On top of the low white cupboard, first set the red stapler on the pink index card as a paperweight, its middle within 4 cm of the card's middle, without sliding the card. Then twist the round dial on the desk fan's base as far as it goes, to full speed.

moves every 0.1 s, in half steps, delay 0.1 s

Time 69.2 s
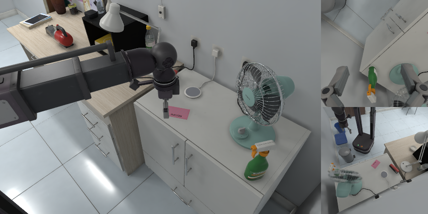C545 R498633378501600500502500600070e475584370

hold
R501500514500496500500
R501500539500492500500
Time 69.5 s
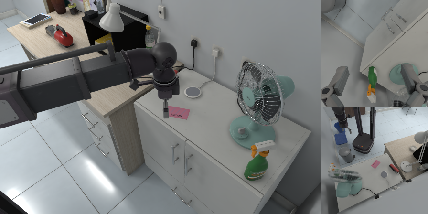C545 R498633378501600500502500600070e475584370

R502500570500486500500
R501500600500480500500
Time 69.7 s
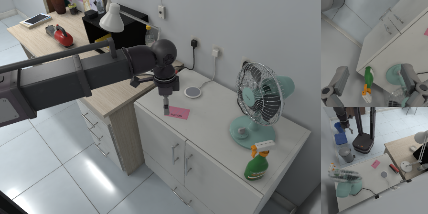C545 R498633386501600500496500600070e475584377

R502500615500476500500
R503500619501476502500
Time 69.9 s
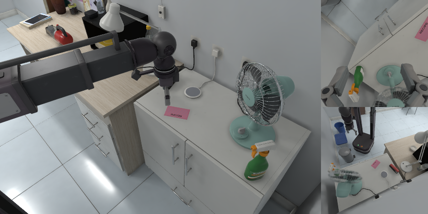C545 R498633395501600499490501599070e476584383

R502500618503476500500
R502500618502476499500
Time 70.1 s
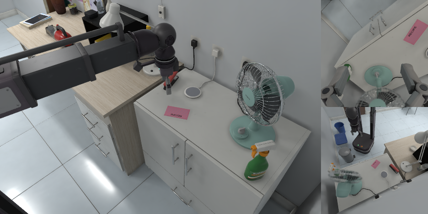C545 R499633408500600500481500598070e477584394

R502500618500476500500
R502500618501476502500
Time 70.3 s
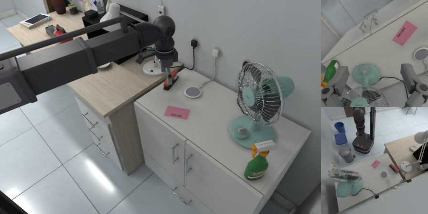C545 R499633421501600500472501596070e477584406

R503500616501476502500
R503500616500476500500
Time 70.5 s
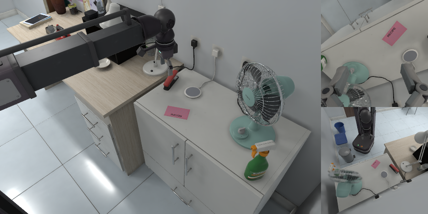C545 R500633437500600500461500592070e479584423

R502500618502476499500
R502500618502476499500
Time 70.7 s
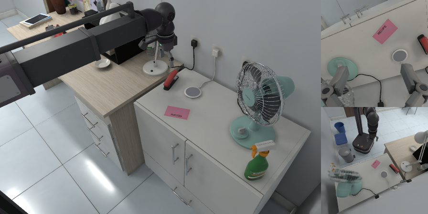C545 R500633450500600500453500588070e480584435

R502500618501474502500
R503500616501476502500
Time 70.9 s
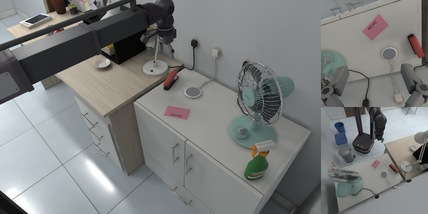C545 R500633460501600500447501585070e481584441

R503500616500476500500
R502500618500476500500
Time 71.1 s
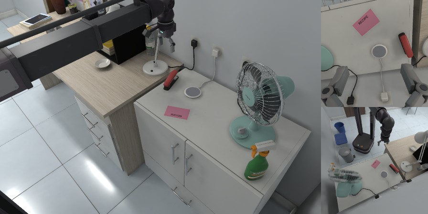C545 R501633473500600500439500579070e482584453

R502500618502476499500
R502500618502476499500
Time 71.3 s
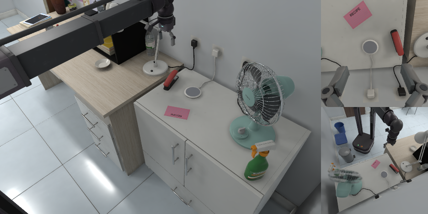C545 R501633489500600500430500572070e483584472

R503500616500476500500
R502500618501476502500
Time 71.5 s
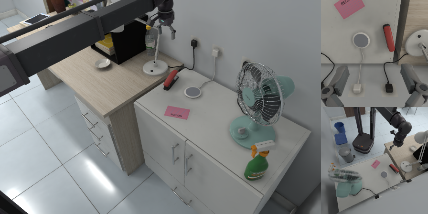C545 R501633498500600500426501567070e483584478

R501500613501476502500
R504500604500478500500
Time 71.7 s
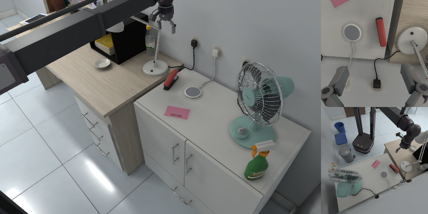C545 R501633514500600500419500558070e485584496

R503500582502482499500
R500500557502488499500
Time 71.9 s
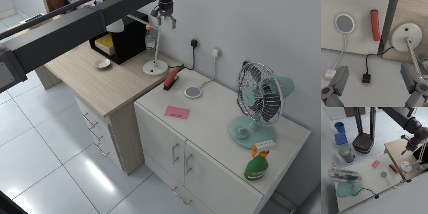C545 R502633524500600500415500552070e486584505

R500500530500494500500
hold
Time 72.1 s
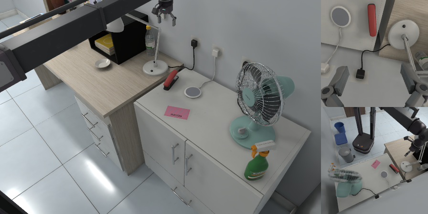C545 R502633528500600500413500550070e486584509

hold
R500500500
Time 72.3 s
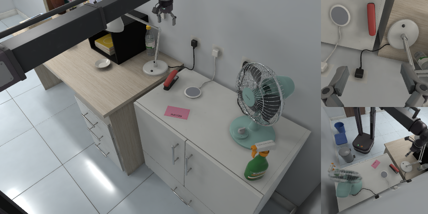C545 R502633528500600499413500550070e486584509

R500502500
R500508500
R500516500e500516497
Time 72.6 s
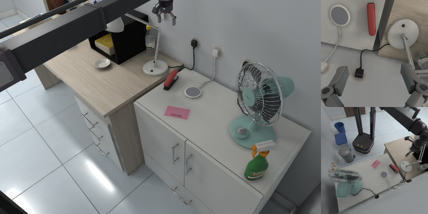C545 R502633528500600500413500550070e486585509

R500526500e502526499
R500534500e500534497
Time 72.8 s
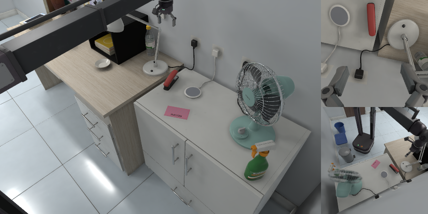C545 R502635528500600500413500550070e486586509

R500542500e500540497
R500548500e502544499
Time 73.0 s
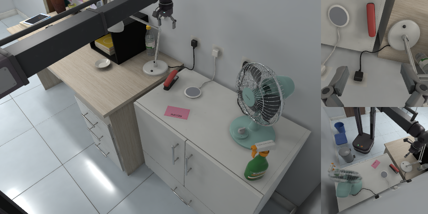C545 R502638528500600500413500550070e486590509

R500556500e502544499
R500556500e502544499
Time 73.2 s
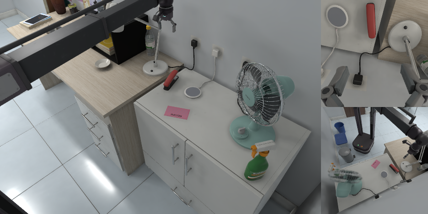C545 R502643528500600500413500550070e486594509

R500556500e502544499
R500558500e502544499
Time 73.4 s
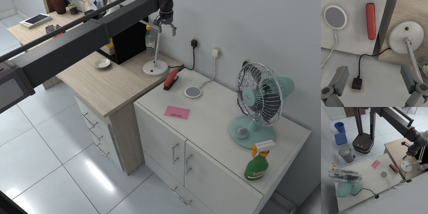C545 R502650528500600500413500550070e486602509

R500556500e502544499
R500556500e502544499
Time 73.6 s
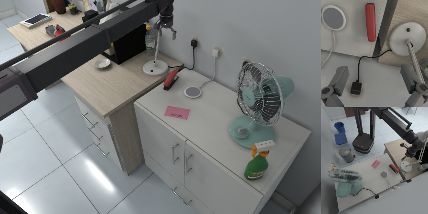C545 R502655528500600500413500550070e486607509

R500556500e502544499
R500556500e502544499
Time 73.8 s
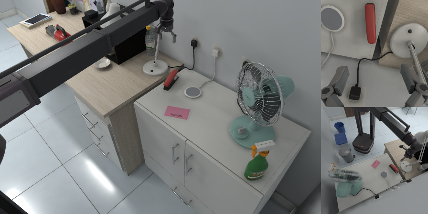C545 R502658528500600500413500550070e486609509

R500556500e502544499
R500556500e502544499
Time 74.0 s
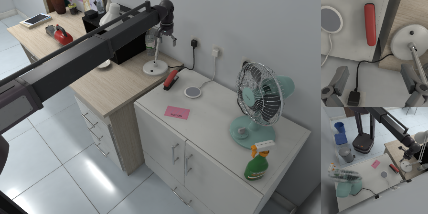C545 R502663528500600500413500550070e486615509

R500556500e502544499
R500556500e502544499
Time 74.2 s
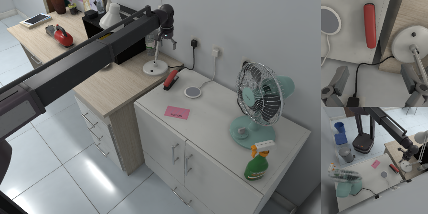C545 R502668528500600500413500550070e486620509

R500556500e502544499
R500558500e500544497
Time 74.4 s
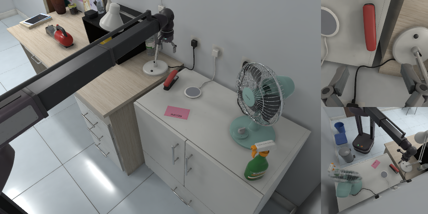C545 R502673528500600500413500550070e486624509

R500558500e500544497
R500556500e500544497
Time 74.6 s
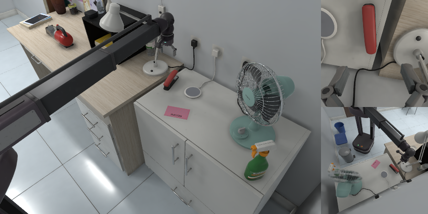C545 R502680528500600500413500550070e486632509

R500556500e500544497
R500558500e500544497
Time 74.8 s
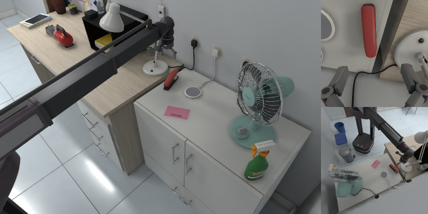C545 R502685528500600500413500550070e486637509

R500556500e500544497
R500556500e500544497
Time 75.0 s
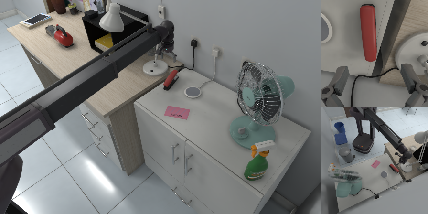C545 R502690528500600500413500550070e486642509

R500556500e500544497
R500558500e500544497
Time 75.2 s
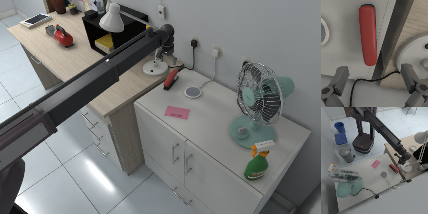C545 R502693528500600500413500550070e486644509

R500554500e500544497
R500548500e500544497
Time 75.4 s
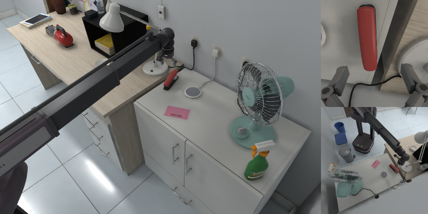C545 R502698528500600500413500550070e486649509

R500538500e500538497
R500524500e500524497
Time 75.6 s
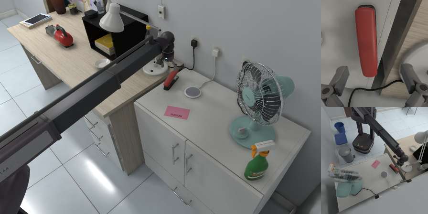C545 R502705528500600500413500550070e486657509

R500510500e500512497
hold
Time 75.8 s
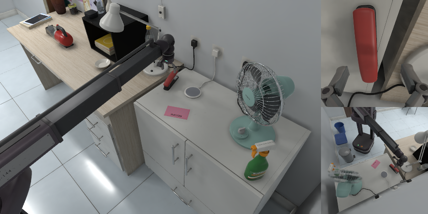C545 R502706528500600500413500550070e486658509

R500500500
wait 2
R511500495
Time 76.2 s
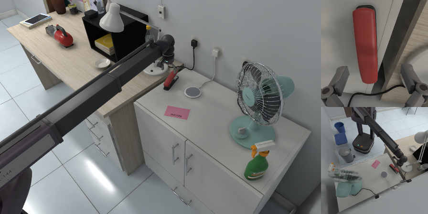C545 R502707528500600500413500550070e486658509

R519500489501500502500
R516500491
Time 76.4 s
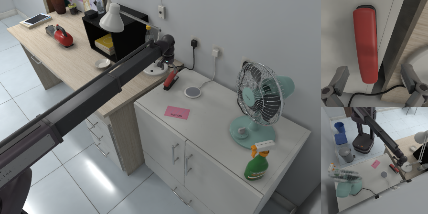C545 R503707527500600500413500550070e488658508

hold
hold
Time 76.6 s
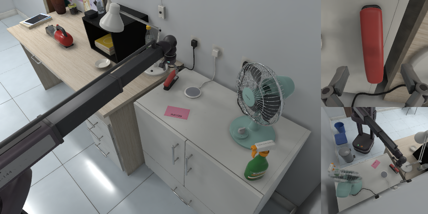C545 R505707527499600500413499550070e489658508

R502502499
R502510499e499510498
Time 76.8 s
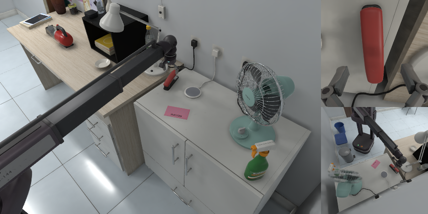C545 R505707527499600500413499550070e489658508

R500526500e499526498
R500542500e499538498
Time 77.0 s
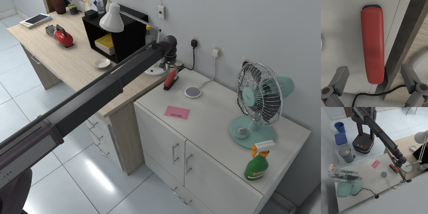C545 R505708526499600500413499550070e489659508

R500552500e499544498
R500556500e499544498
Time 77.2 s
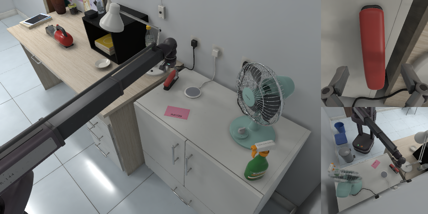C545 R505713527499600500413499550070e489666508

R500558500e499544498
R500552500e499544498
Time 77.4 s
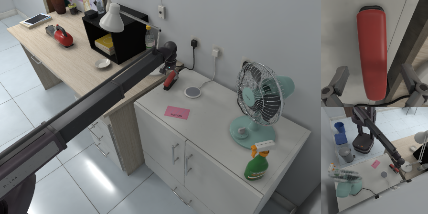C545 R505717526499600500413499550070e489668508

R500540500e499540498
hold
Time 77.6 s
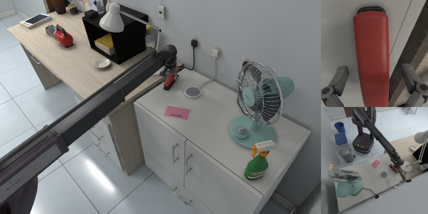C545 R505723527499600500413500550070e489675508

R500504500
hold
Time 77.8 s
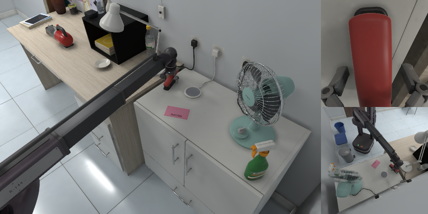C545 R505725527499600500413499550070e489676508

hold
R500500500500500500460
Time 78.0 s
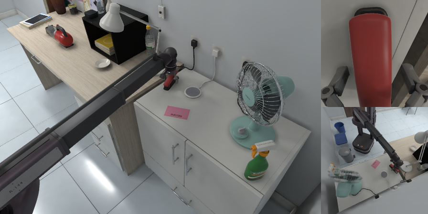C545 R505725527499600500413499550070e489676508

R500498500500500500460
R500500500500500500460
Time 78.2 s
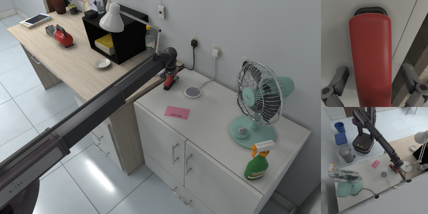C545 R505725527499600500413499550069e489676508

R500500500500500500460
R502500499500500500460
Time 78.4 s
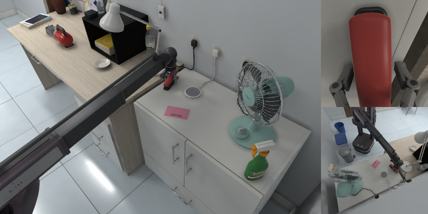C545 R505725527499600500413499550043e489676508

R500500500500500500463
R500504500500500500500
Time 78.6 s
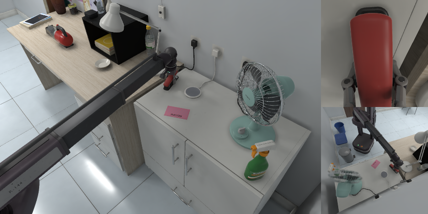C545 R505724526500600500413500550034e489676508

hold
hold
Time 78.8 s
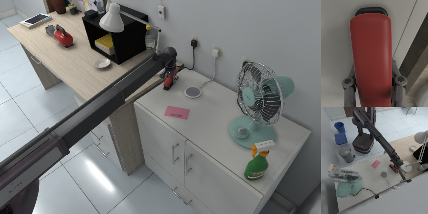C545 R505724526501600500413501550034e488676508

R500502500
R500492500e502488496
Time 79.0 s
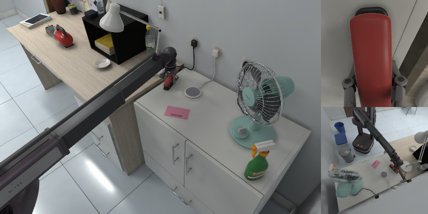C545 R505724526501600500413501550034e488676508

R500478500e503474498
R500466500e503466500
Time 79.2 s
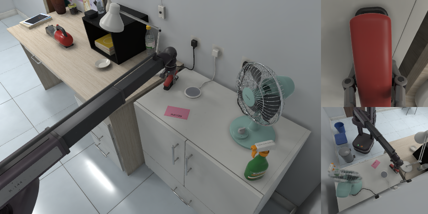C545 R505723527500600500413500550034e488675508

R500468500e500472500
hold
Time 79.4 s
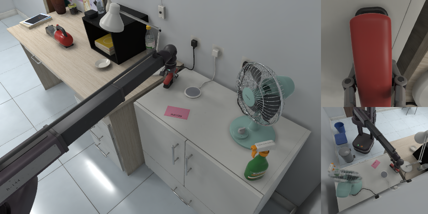C545 R505719526500600500413500550034e489672508

R500496500
hold
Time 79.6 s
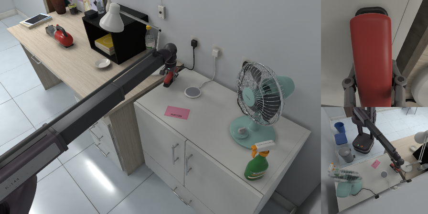C545 R505719527500600500413500550034e489670508

hold
R501498482500512500500
R505498459500524500500
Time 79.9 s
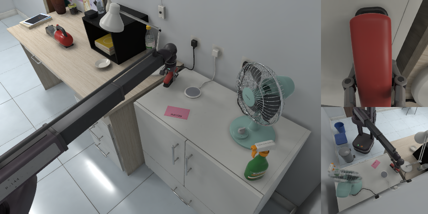C545 R505719526500600500414500551034e489670508

R507498435500538500500
R508500420500548500500
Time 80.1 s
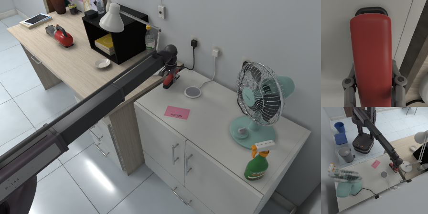C545 R506718519500600501423500564034e489669500

R508500412498552501500
R508500410497554500500
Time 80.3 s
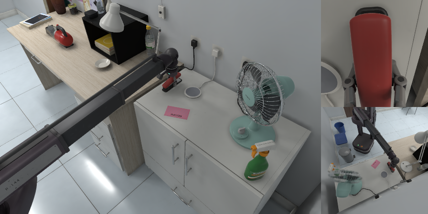C545 R506718512500600501433499574034e489669496

R510500411499554498500
R509500414500554500500
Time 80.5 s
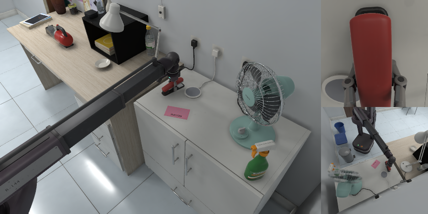C545 R507719502500600500450500586034e490670486

R510498411498554501500
R508500412498554501500
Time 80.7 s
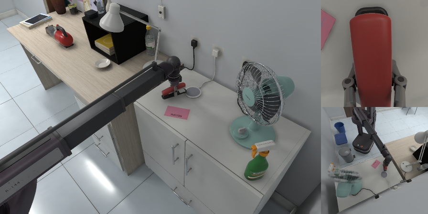C545 R508718492500600500468500595034e490670477

R510498411500554500500
R508498412500554500500
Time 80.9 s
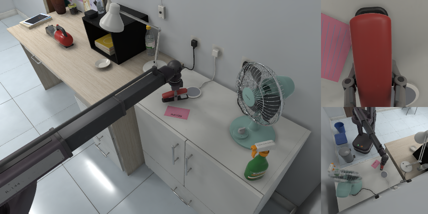C545 R509719483500600500489500599034e490670468

R508500420500550500500
R507500428500544500500
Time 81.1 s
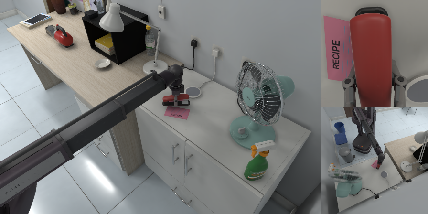C545 R510718471500600500513500599034e491670455

R507500445498534501500
R504498465498522501500
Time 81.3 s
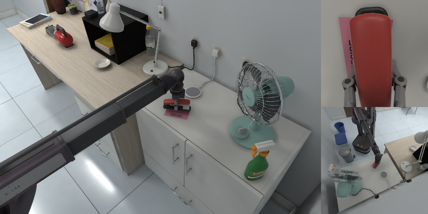C545 R510719466500600500524500597034e491670451

R503500483
hold
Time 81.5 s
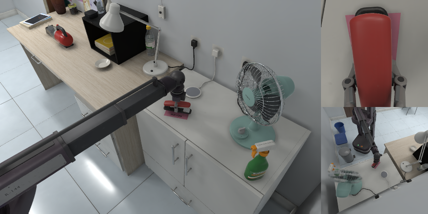C545 R511718463500600500531500595034e492670448

hold
hold
hold
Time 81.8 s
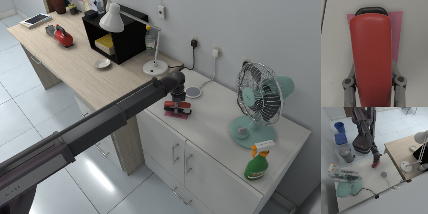C545 R511719463500600500530500595034e492670447

hold
R500502500
R500504500
R500506500
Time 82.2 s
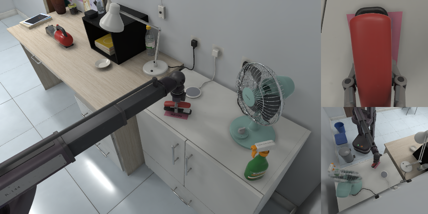C545 R511719463500600500530500595034e492670447

R500506500
R500508500
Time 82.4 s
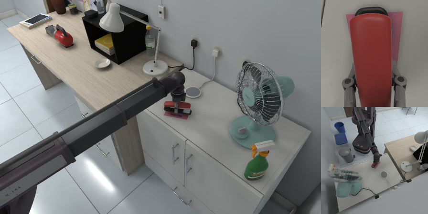C545 R511720463500600500530500595034e492671448

R500508500
R499508498
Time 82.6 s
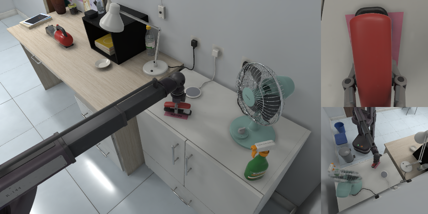C545 R511720463500600500530500595034e492671448

R499508498e497510500
R500510500e499512498
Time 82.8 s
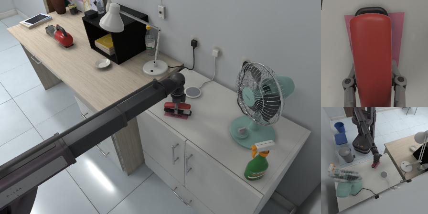C545 R511721463500600500530500595034e491673447

R500510500e500510500
R500508500e499510498
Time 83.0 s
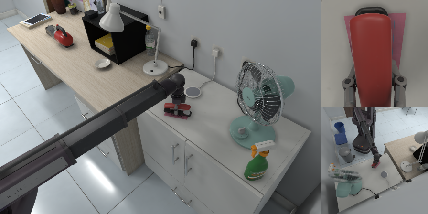C545 R511722463500600500530500595034e492674447

R500506500e499508498
R500504500e499506498
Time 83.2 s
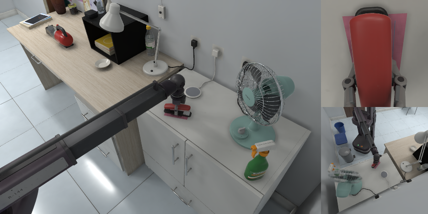C545 R511723463500600500530500595034e491675447

R500498500e502498499
hold
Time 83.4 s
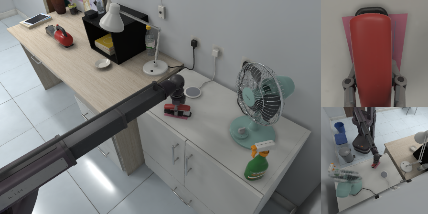C545 R511724463501600500530500595034e491675447

hold
hold
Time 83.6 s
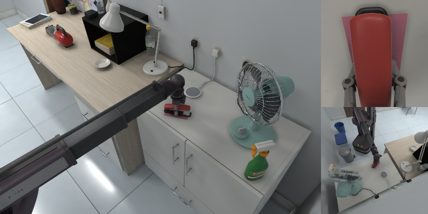C545 R511723463500600500530500595034e491674447

hold
R500500500500500500522
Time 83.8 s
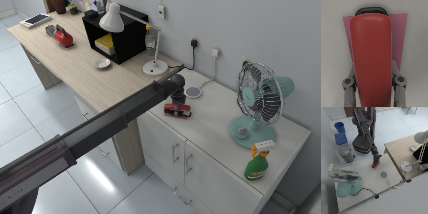C545 R511723463500600500530500595034e492675447

hold
hold
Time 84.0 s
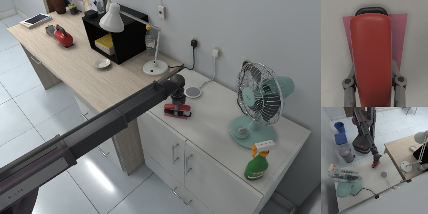C545 R511723463500600500530500595036e492675447

hold
hold
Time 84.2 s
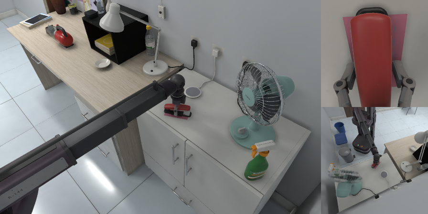C545 R511723463500600500530500595054e492675447

hold
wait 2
R500496500
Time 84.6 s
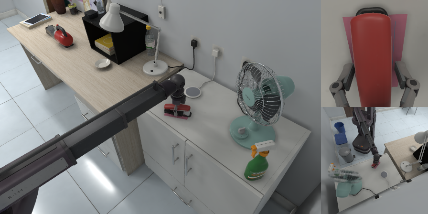C545 R511723463500600500530500595056e492675447

R500484500e500484500
R500468500e500468500
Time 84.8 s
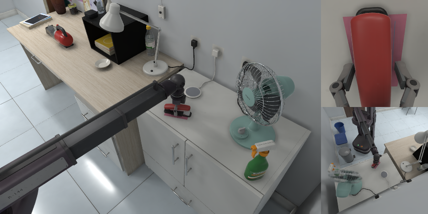C545 R511722463500600500530500595056e492673447

R500454500e500460500
R500450500e500456500
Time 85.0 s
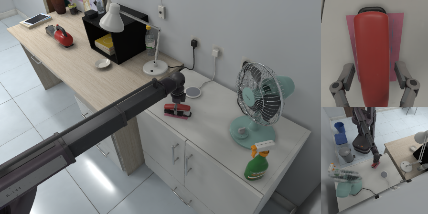C545 R511719463500600500530500595056e492671447

R500456500e500456500
R500470500e500472500
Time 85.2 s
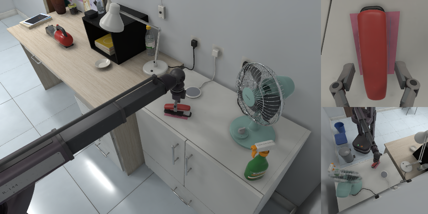C545 R511714463500600500530500595056e492666447

hold
hold
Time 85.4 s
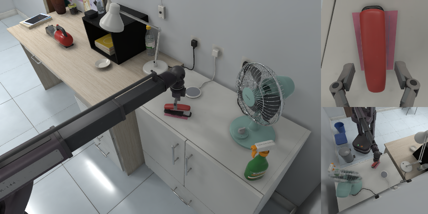C545 R511711463500600500530500595056e492662447

hold
hold
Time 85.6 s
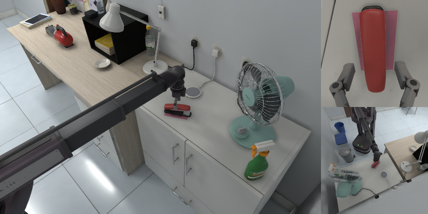C545 R511711463500600500530500595056e492662448

R515500484498490494500
R532500466497480485500
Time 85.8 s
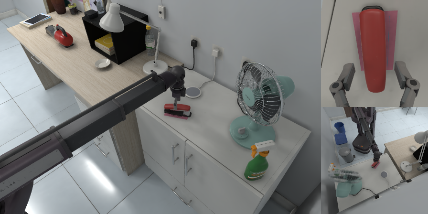C545 R512711461501600499527500596056e492662447

R548498447497470475500
R562494435496460468500
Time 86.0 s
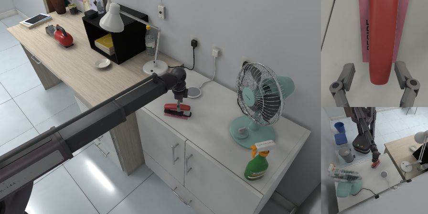C545 R517711456510599498517500599056e492662442

R570490427500456466500
R573486427501454464500
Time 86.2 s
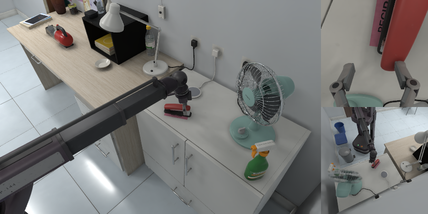C545 R523710450519598499504500600056e493663438

R571482428504454465500
R570478429507456465500
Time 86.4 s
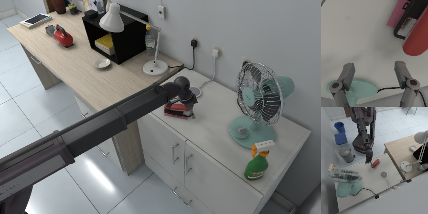C545 R530709442532595505487499599056e494662429

R571474428510456466500
R570470429512456466500
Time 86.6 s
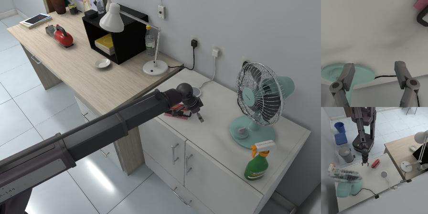C545 R538706434542590513471499596056e495662418

R570466429515454467500
R568464430518454470500
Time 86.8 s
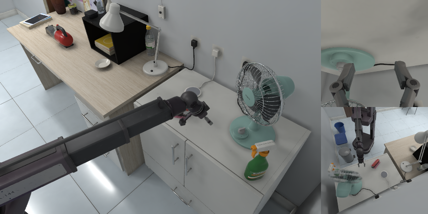C545 R547702425550581529451499587056e500662400

R568462430519456471500
R565460433522458472500
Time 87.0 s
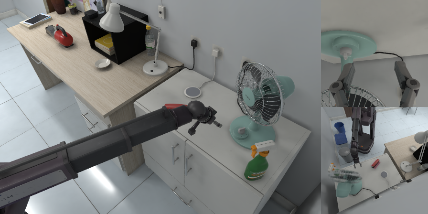C545 R555698417553573543437500578056e506662388

R562458435522458476500
R556460442522462479500
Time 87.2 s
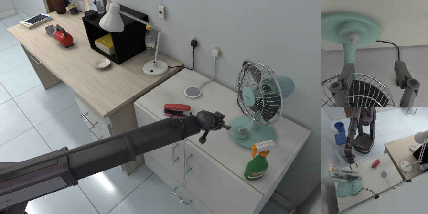C545 R560695412552567553429500570056e509662381

R544468455518470484500
R527476473513480491500
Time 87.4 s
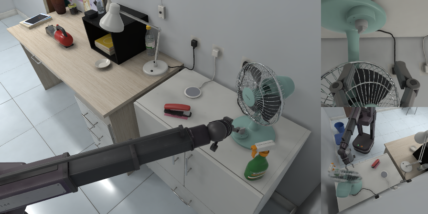C545 R565691405549559565420500560056e516662370

R513486488506490495500
hold
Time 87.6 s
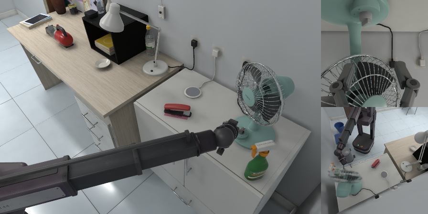C545 R568689403546555570416500555056e521662364

R500498500
R500500500500500500500
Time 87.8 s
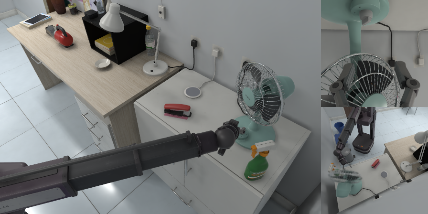C545 R568689403546554570416500554056e522662364

R500500500
hold
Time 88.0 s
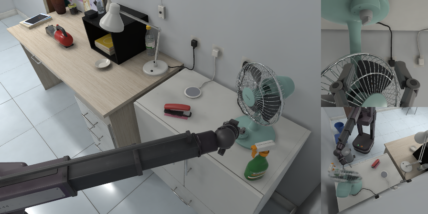C545 R568689403546554571416500554056e522662364

hold
R500506500e500506500
R500520500e500520500
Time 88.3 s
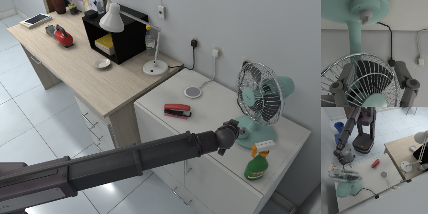C545 R568689403546554571416500554056e522663363

R500536500e500534500
R500550500e503542500
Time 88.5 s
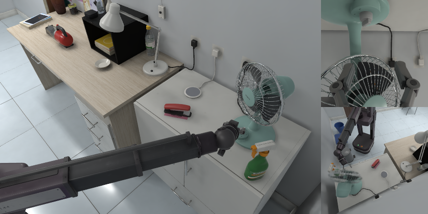C545 R568691403546554570416500554056e522664364

R500560500e504544502
R500556500e502544503
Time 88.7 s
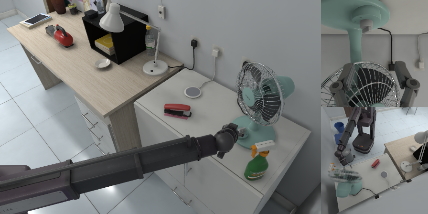C545 R568696403545555570416500554056e522669364

R500552500e501544502
R500550500e500544500
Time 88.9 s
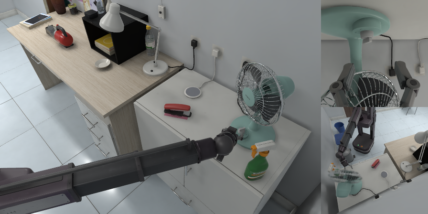C545 R568702403545556570416500554056e522674364

R500550500e502544499
R500548500e502544499
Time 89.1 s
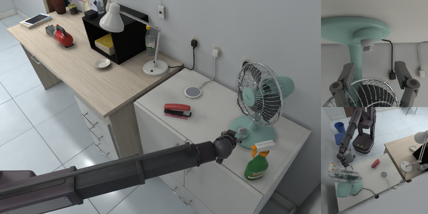C545 R568708403545556570416500554056e522682364

R500542500e500544497
R500528500e499532496
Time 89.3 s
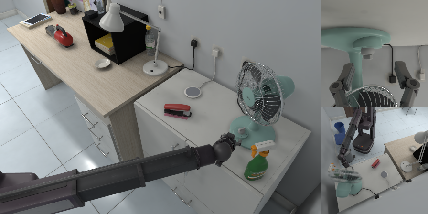C545 R568711403545556570416500554056e522684364

hold
hold
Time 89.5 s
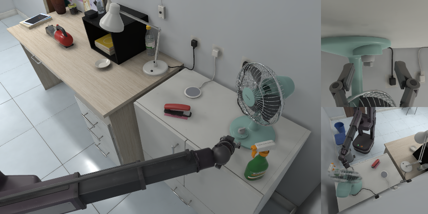C545 R568715403545555570416500554056e522688364

hold
hold
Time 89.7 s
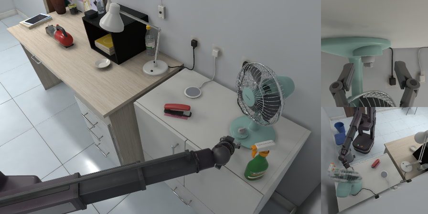C545 R568715403546554571416500554056e522688364

R510500507
R519500516
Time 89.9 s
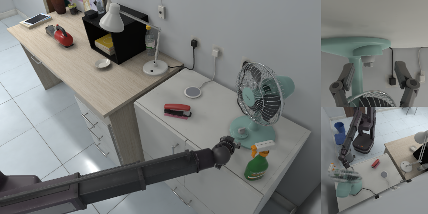C545 R568715403546554571416500554056e522688364

R532500526
R539500533
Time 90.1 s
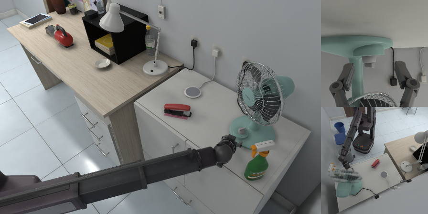C545 R571715405546554570416500554056e524688365

R542500541
R539500541
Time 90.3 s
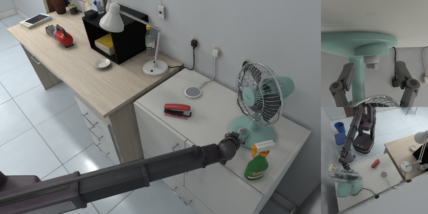C545 R577715410546554571416500554056e530688371

R534500537
R525500531
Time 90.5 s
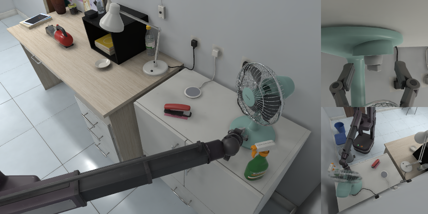C545 R581715414545554570416500554056e534688374

R516500525
R510500517
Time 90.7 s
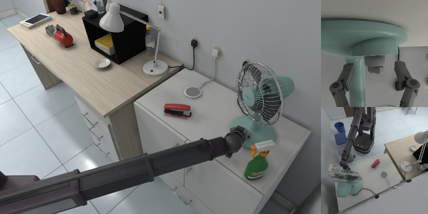C545 R582715417545555570416500554056e536688376

hold
hold
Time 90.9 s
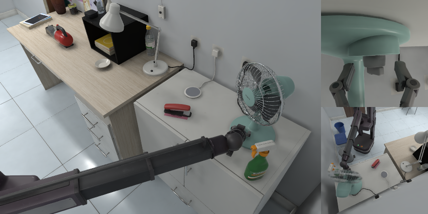C545 R583715418545555570416500554056e537688378

hold
R500500500501500502460
R500500500501500502460
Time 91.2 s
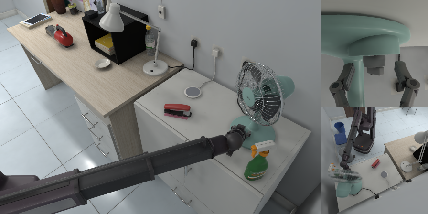C545 R583715418545555570416500554056e537688378

R500500500500500500460
R500498500499500498460
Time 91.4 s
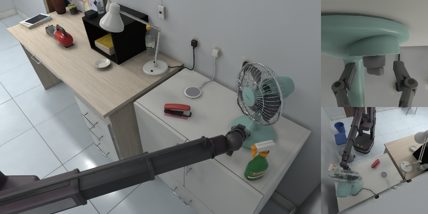C545 R583715418545555571416499554048e537688378

R500498500500500500463
hold
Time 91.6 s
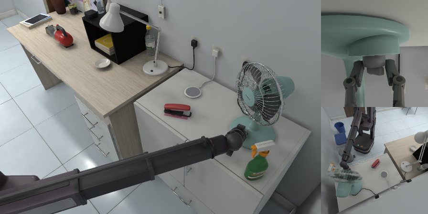C545 R583715418545554570416500554031e537688378

R500500500500504500500
R500500500500510500500
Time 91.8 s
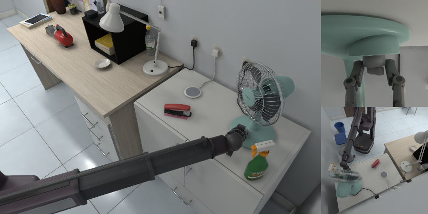C545 R583715418545554571416500554031e537688378

R501500502500520500500
R501500502500530500500
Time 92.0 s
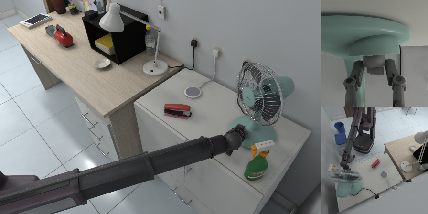C545 R583715418549555568419500558031e535688379

R501500502500536500500
R501500502500538500500
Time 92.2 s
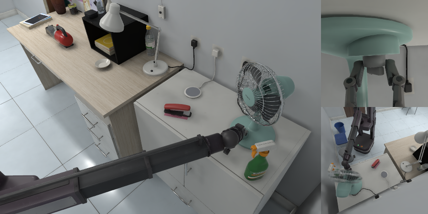C545 R583715418557555562427500568031e531688382

R501500502500538500500
R501502502500538500500
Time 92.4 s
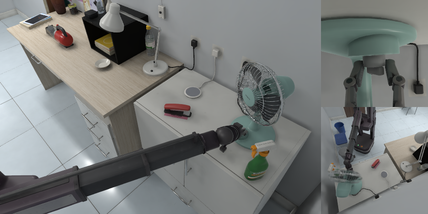C545 R583715418563555555434499576031e529688384

R501502502500536500500
R501502502498536501500
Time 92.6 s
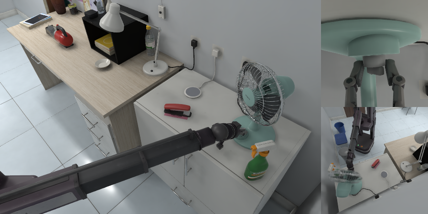C545 R583715419572554543449499586031e524688391

R501502502497536500500
R501502502498538501500
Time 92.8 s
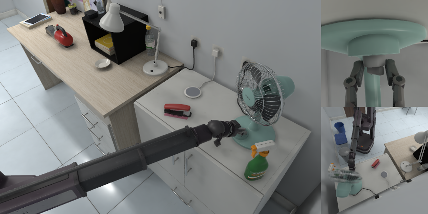C545 R583715419576554536458499591031e523688393

R501502502498538501500
R501502502498538501500
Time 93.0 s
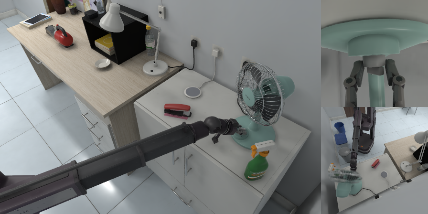C545 R583715419581554522475499597031e520688400

R500502500498536501500
R500504500498536501500
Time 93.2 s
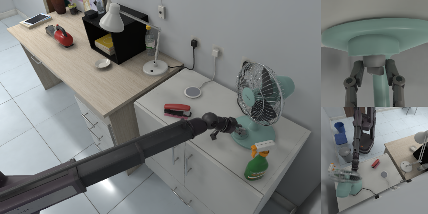C545 R583715419583554513485499599031e520688403

R500504500500538503500
R500504500500538503500
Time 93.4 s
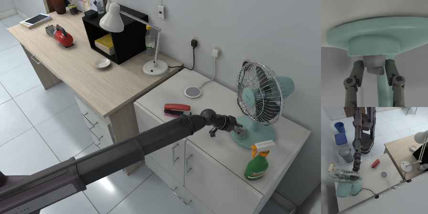C545 R583715419584554499501499600031e519688411

R500504500500538503500
R500504500500538503500
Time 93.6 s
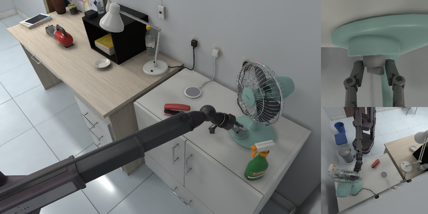C545 R583715419583554488515499599031e520688416

R500504500500540503500
R500504500500538503500
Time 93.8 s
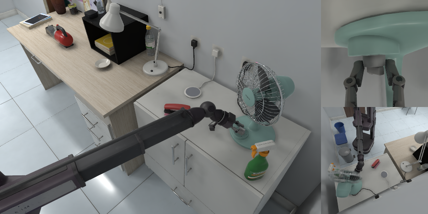C545 R583715419581554479526499597031e521688418

R500504500500538503500
R500504500500538503500
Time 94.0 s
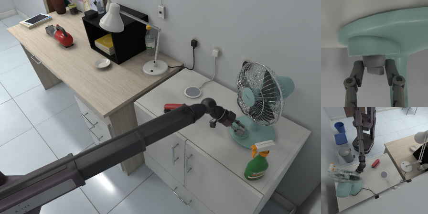C545 R583715419578554468539499592031e523688424

R500504500500538503500
R502504499500538503500
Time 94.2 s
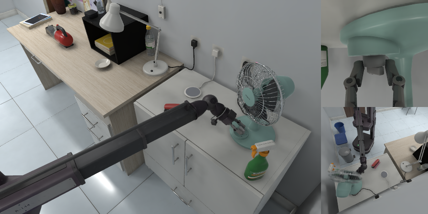C545 R583715419572554457551499586031e526688429

R502504499500538503500
R502504499500540503500
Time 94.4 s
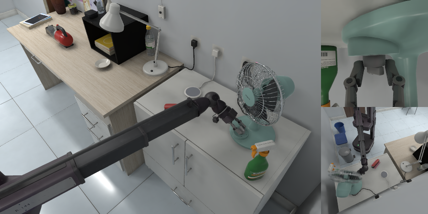C545 R583715420564554445565499576031e531688435

R502504499500538503500
R502504499500538503500
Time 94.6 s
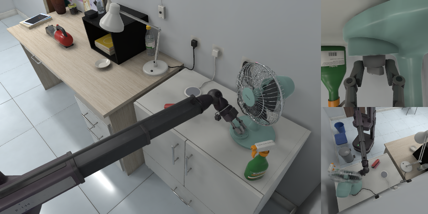C545 R583715420558554439573499568031e533688438

R502504499500536503500
R500504500500532503500
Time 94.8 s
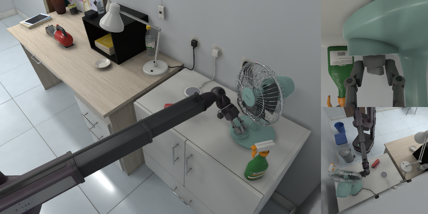C545 R583715420549554431582499557031e538688441

R500504500500524503500
R500504500500516503500
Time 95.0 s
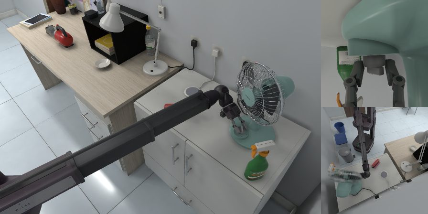C545 R583715420540554426588499547030e542688444

R500504500500510503500
hold
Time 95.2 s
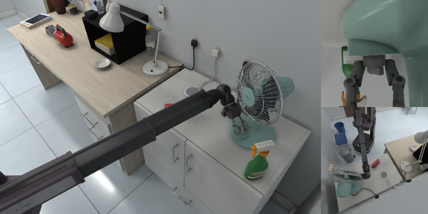C545 R583715420535554424591500541031e545688445

hold
hold
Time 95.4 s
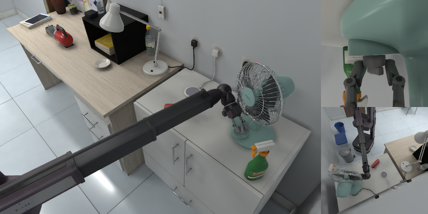C545 R583715420534554423591500541030e545688445

R500502500500500500500
hold
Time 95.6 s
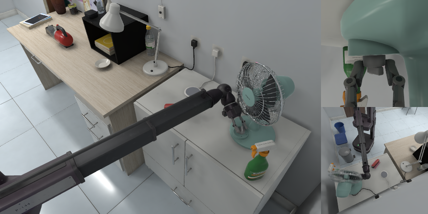C545 R583715420534554423591500541030e545688445

hold
hold
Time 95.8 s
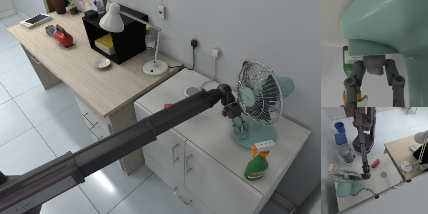C545 R583715420535554423591500541030e545688445

R500500500
hold
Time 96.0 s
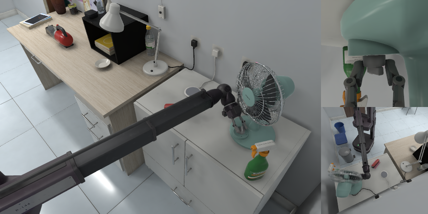C545 R583715420535554423591500541030e545688445

hold
hold
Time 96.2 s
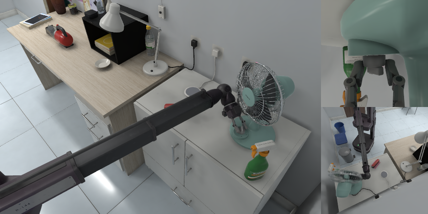C545 R583715420535554423591500541030e545688445

hold
R500500500500500500500
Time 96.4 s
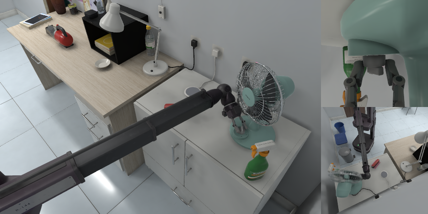C545 R583715420535554423591500541030e545688445

hold
hold
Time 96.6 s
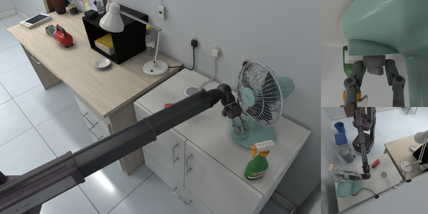C545 R583715420535554423591500541030e545688445

hold
R500502500501502502517
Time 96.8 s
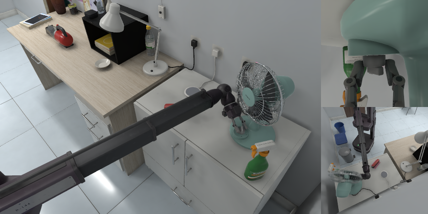C545 R583715420535554423591500541030e545688445

R500504500
R500502500501502502500
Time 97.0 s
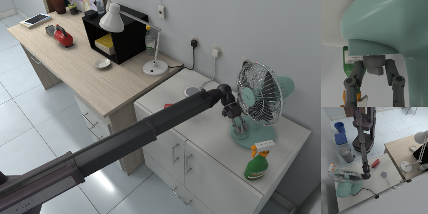C545 R583715420534554423591500540032e545688445

hold
R500500503
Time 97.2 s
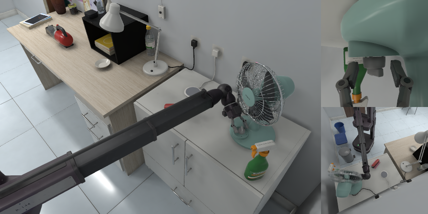C545 R583715420533555423592500540047e545688445

R498500507
R491500519
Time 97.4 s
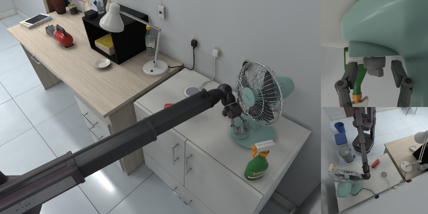C545 R583715420533555423592500540047e545688446

R485500531
R478500551
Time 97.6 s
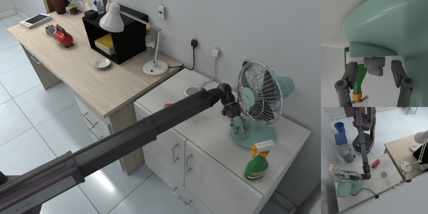C545 R582715422533555423592500540047e545688447

R471498566
R469498572
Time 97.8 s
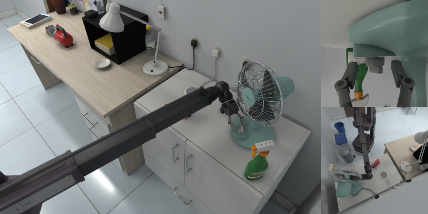C545 R579715429533555423592500540047e541688455

R469500572
R470500567
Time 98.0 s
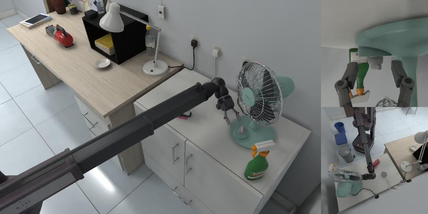C545 R576715437533555423592500540047e538688463

R474500559
R480500544
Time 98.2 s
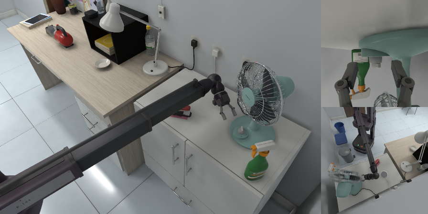C545 R573715444533555423592500540047e536688469

R487500529
R493500515
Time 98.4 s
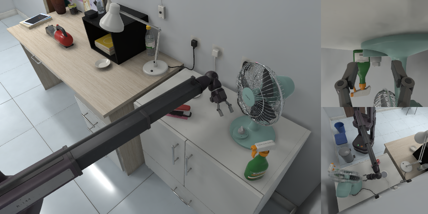C545 R571715448533555423592500540047e535688471

hold
hold
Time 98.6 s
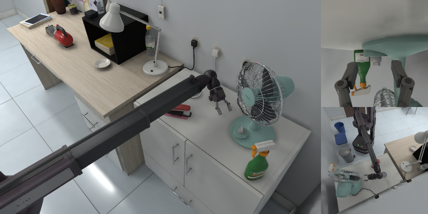C545 R570715450533555423592500540047e534688473

hold
hold
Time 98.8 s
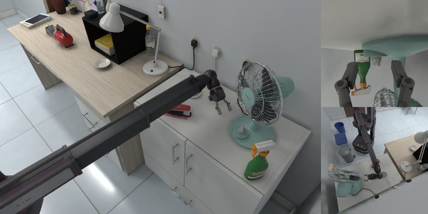C545 R570715449533555423592500540047e534688473

hold
hold
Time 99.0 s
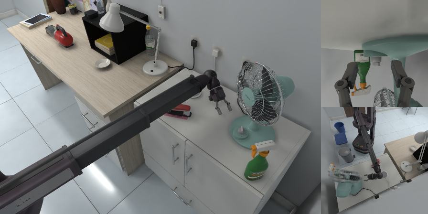C545 R570715449533555423592500540047e534688473

hold
hold
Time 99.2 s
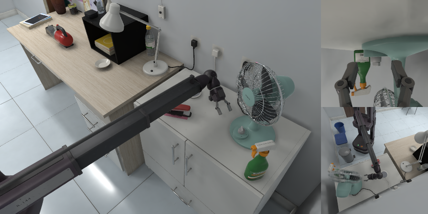C545 R570715449533555423592500540047e534688473

hold
hold
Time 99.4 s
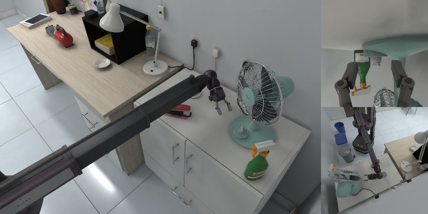C545 R570715449533555423592500540047e534688473

hold
hold
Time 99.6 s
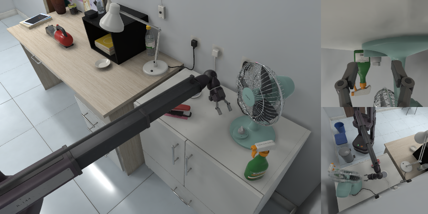C545 R570715449533555423592500540047e534688473

hold
hold
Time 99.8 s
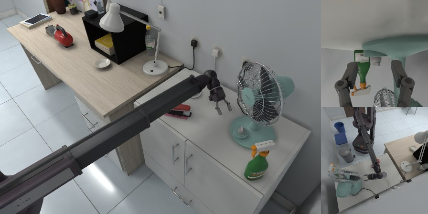C545 R570715449533555423592500540047e534688473

hold
hold
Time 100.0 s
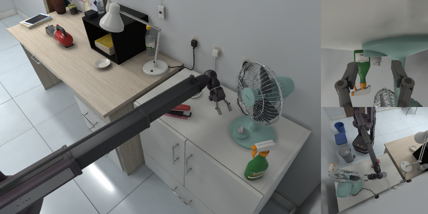C545 R570715449533555423592500540047e534688473

hold
hold
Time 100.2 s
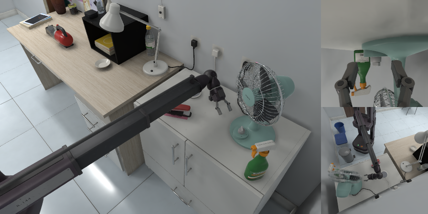C545 R570715449533555423592500540047e534688473

hold
hold
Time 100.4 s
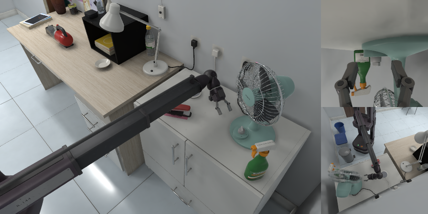C545 R570715449533555423592500540047e534688473

hold
hold
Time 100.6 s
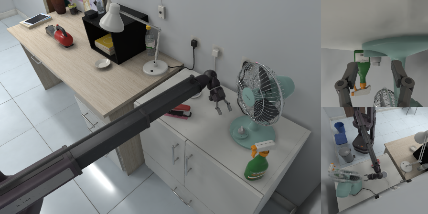C545 R570715449533555423592500540047e534688473

hold
hold
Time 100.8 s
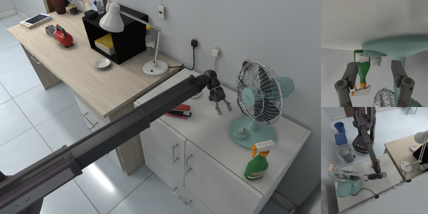C545 R570715449533555423592500540047e534688473

hold
hold
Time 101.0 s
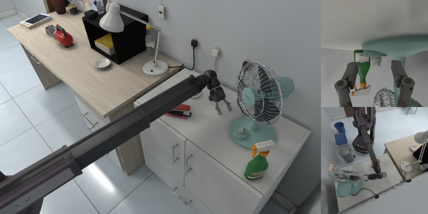C545 R570715449533555423592500540047e534688473

hold
hold
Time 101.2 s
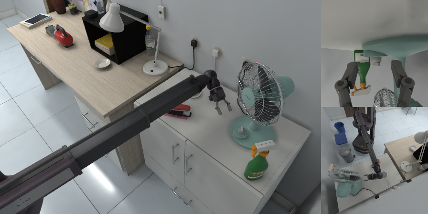C545 R570715449533555423592500540047e534688473

hold
hold
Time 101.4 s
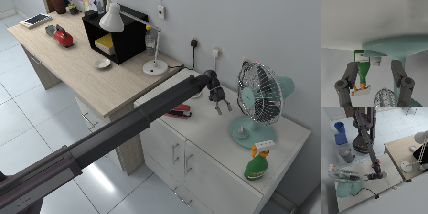C545 R570715449533555423592500540047e534688473

hold
hold
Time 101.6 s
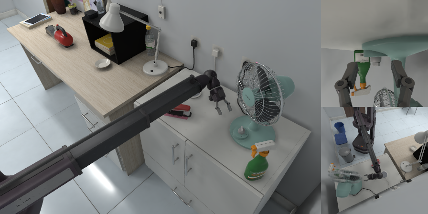C545 R570715449533555423592500540047e534688473

hold
hold
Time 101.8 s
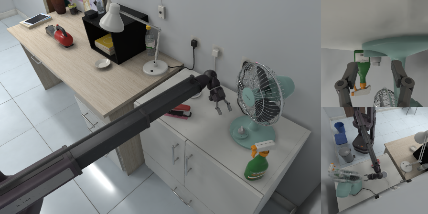C545 R570715449533555423592500540047e534688473

hold
hold
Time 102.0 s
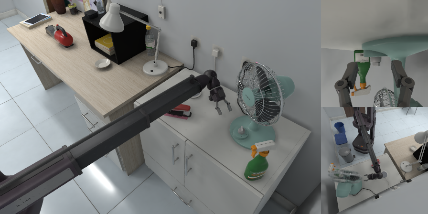C545 R570715449533555423592500540047e534688473

hold
hold
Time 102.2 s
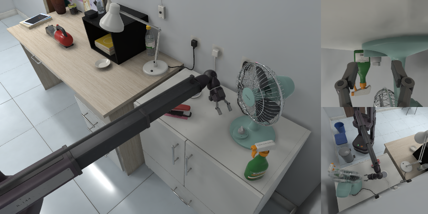C545 R570715449533555423592500540047e534688473

hold
hold
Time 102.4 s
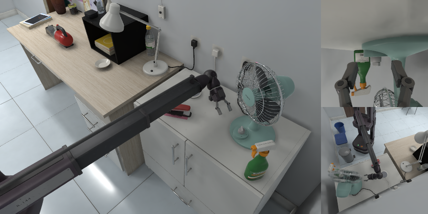C545 R570715449533555423592500540047e534688473

hold
hold
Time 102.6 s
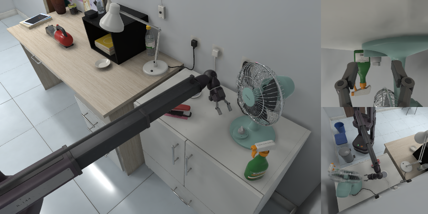C545 R570715449533555423592500540047e534688473

done
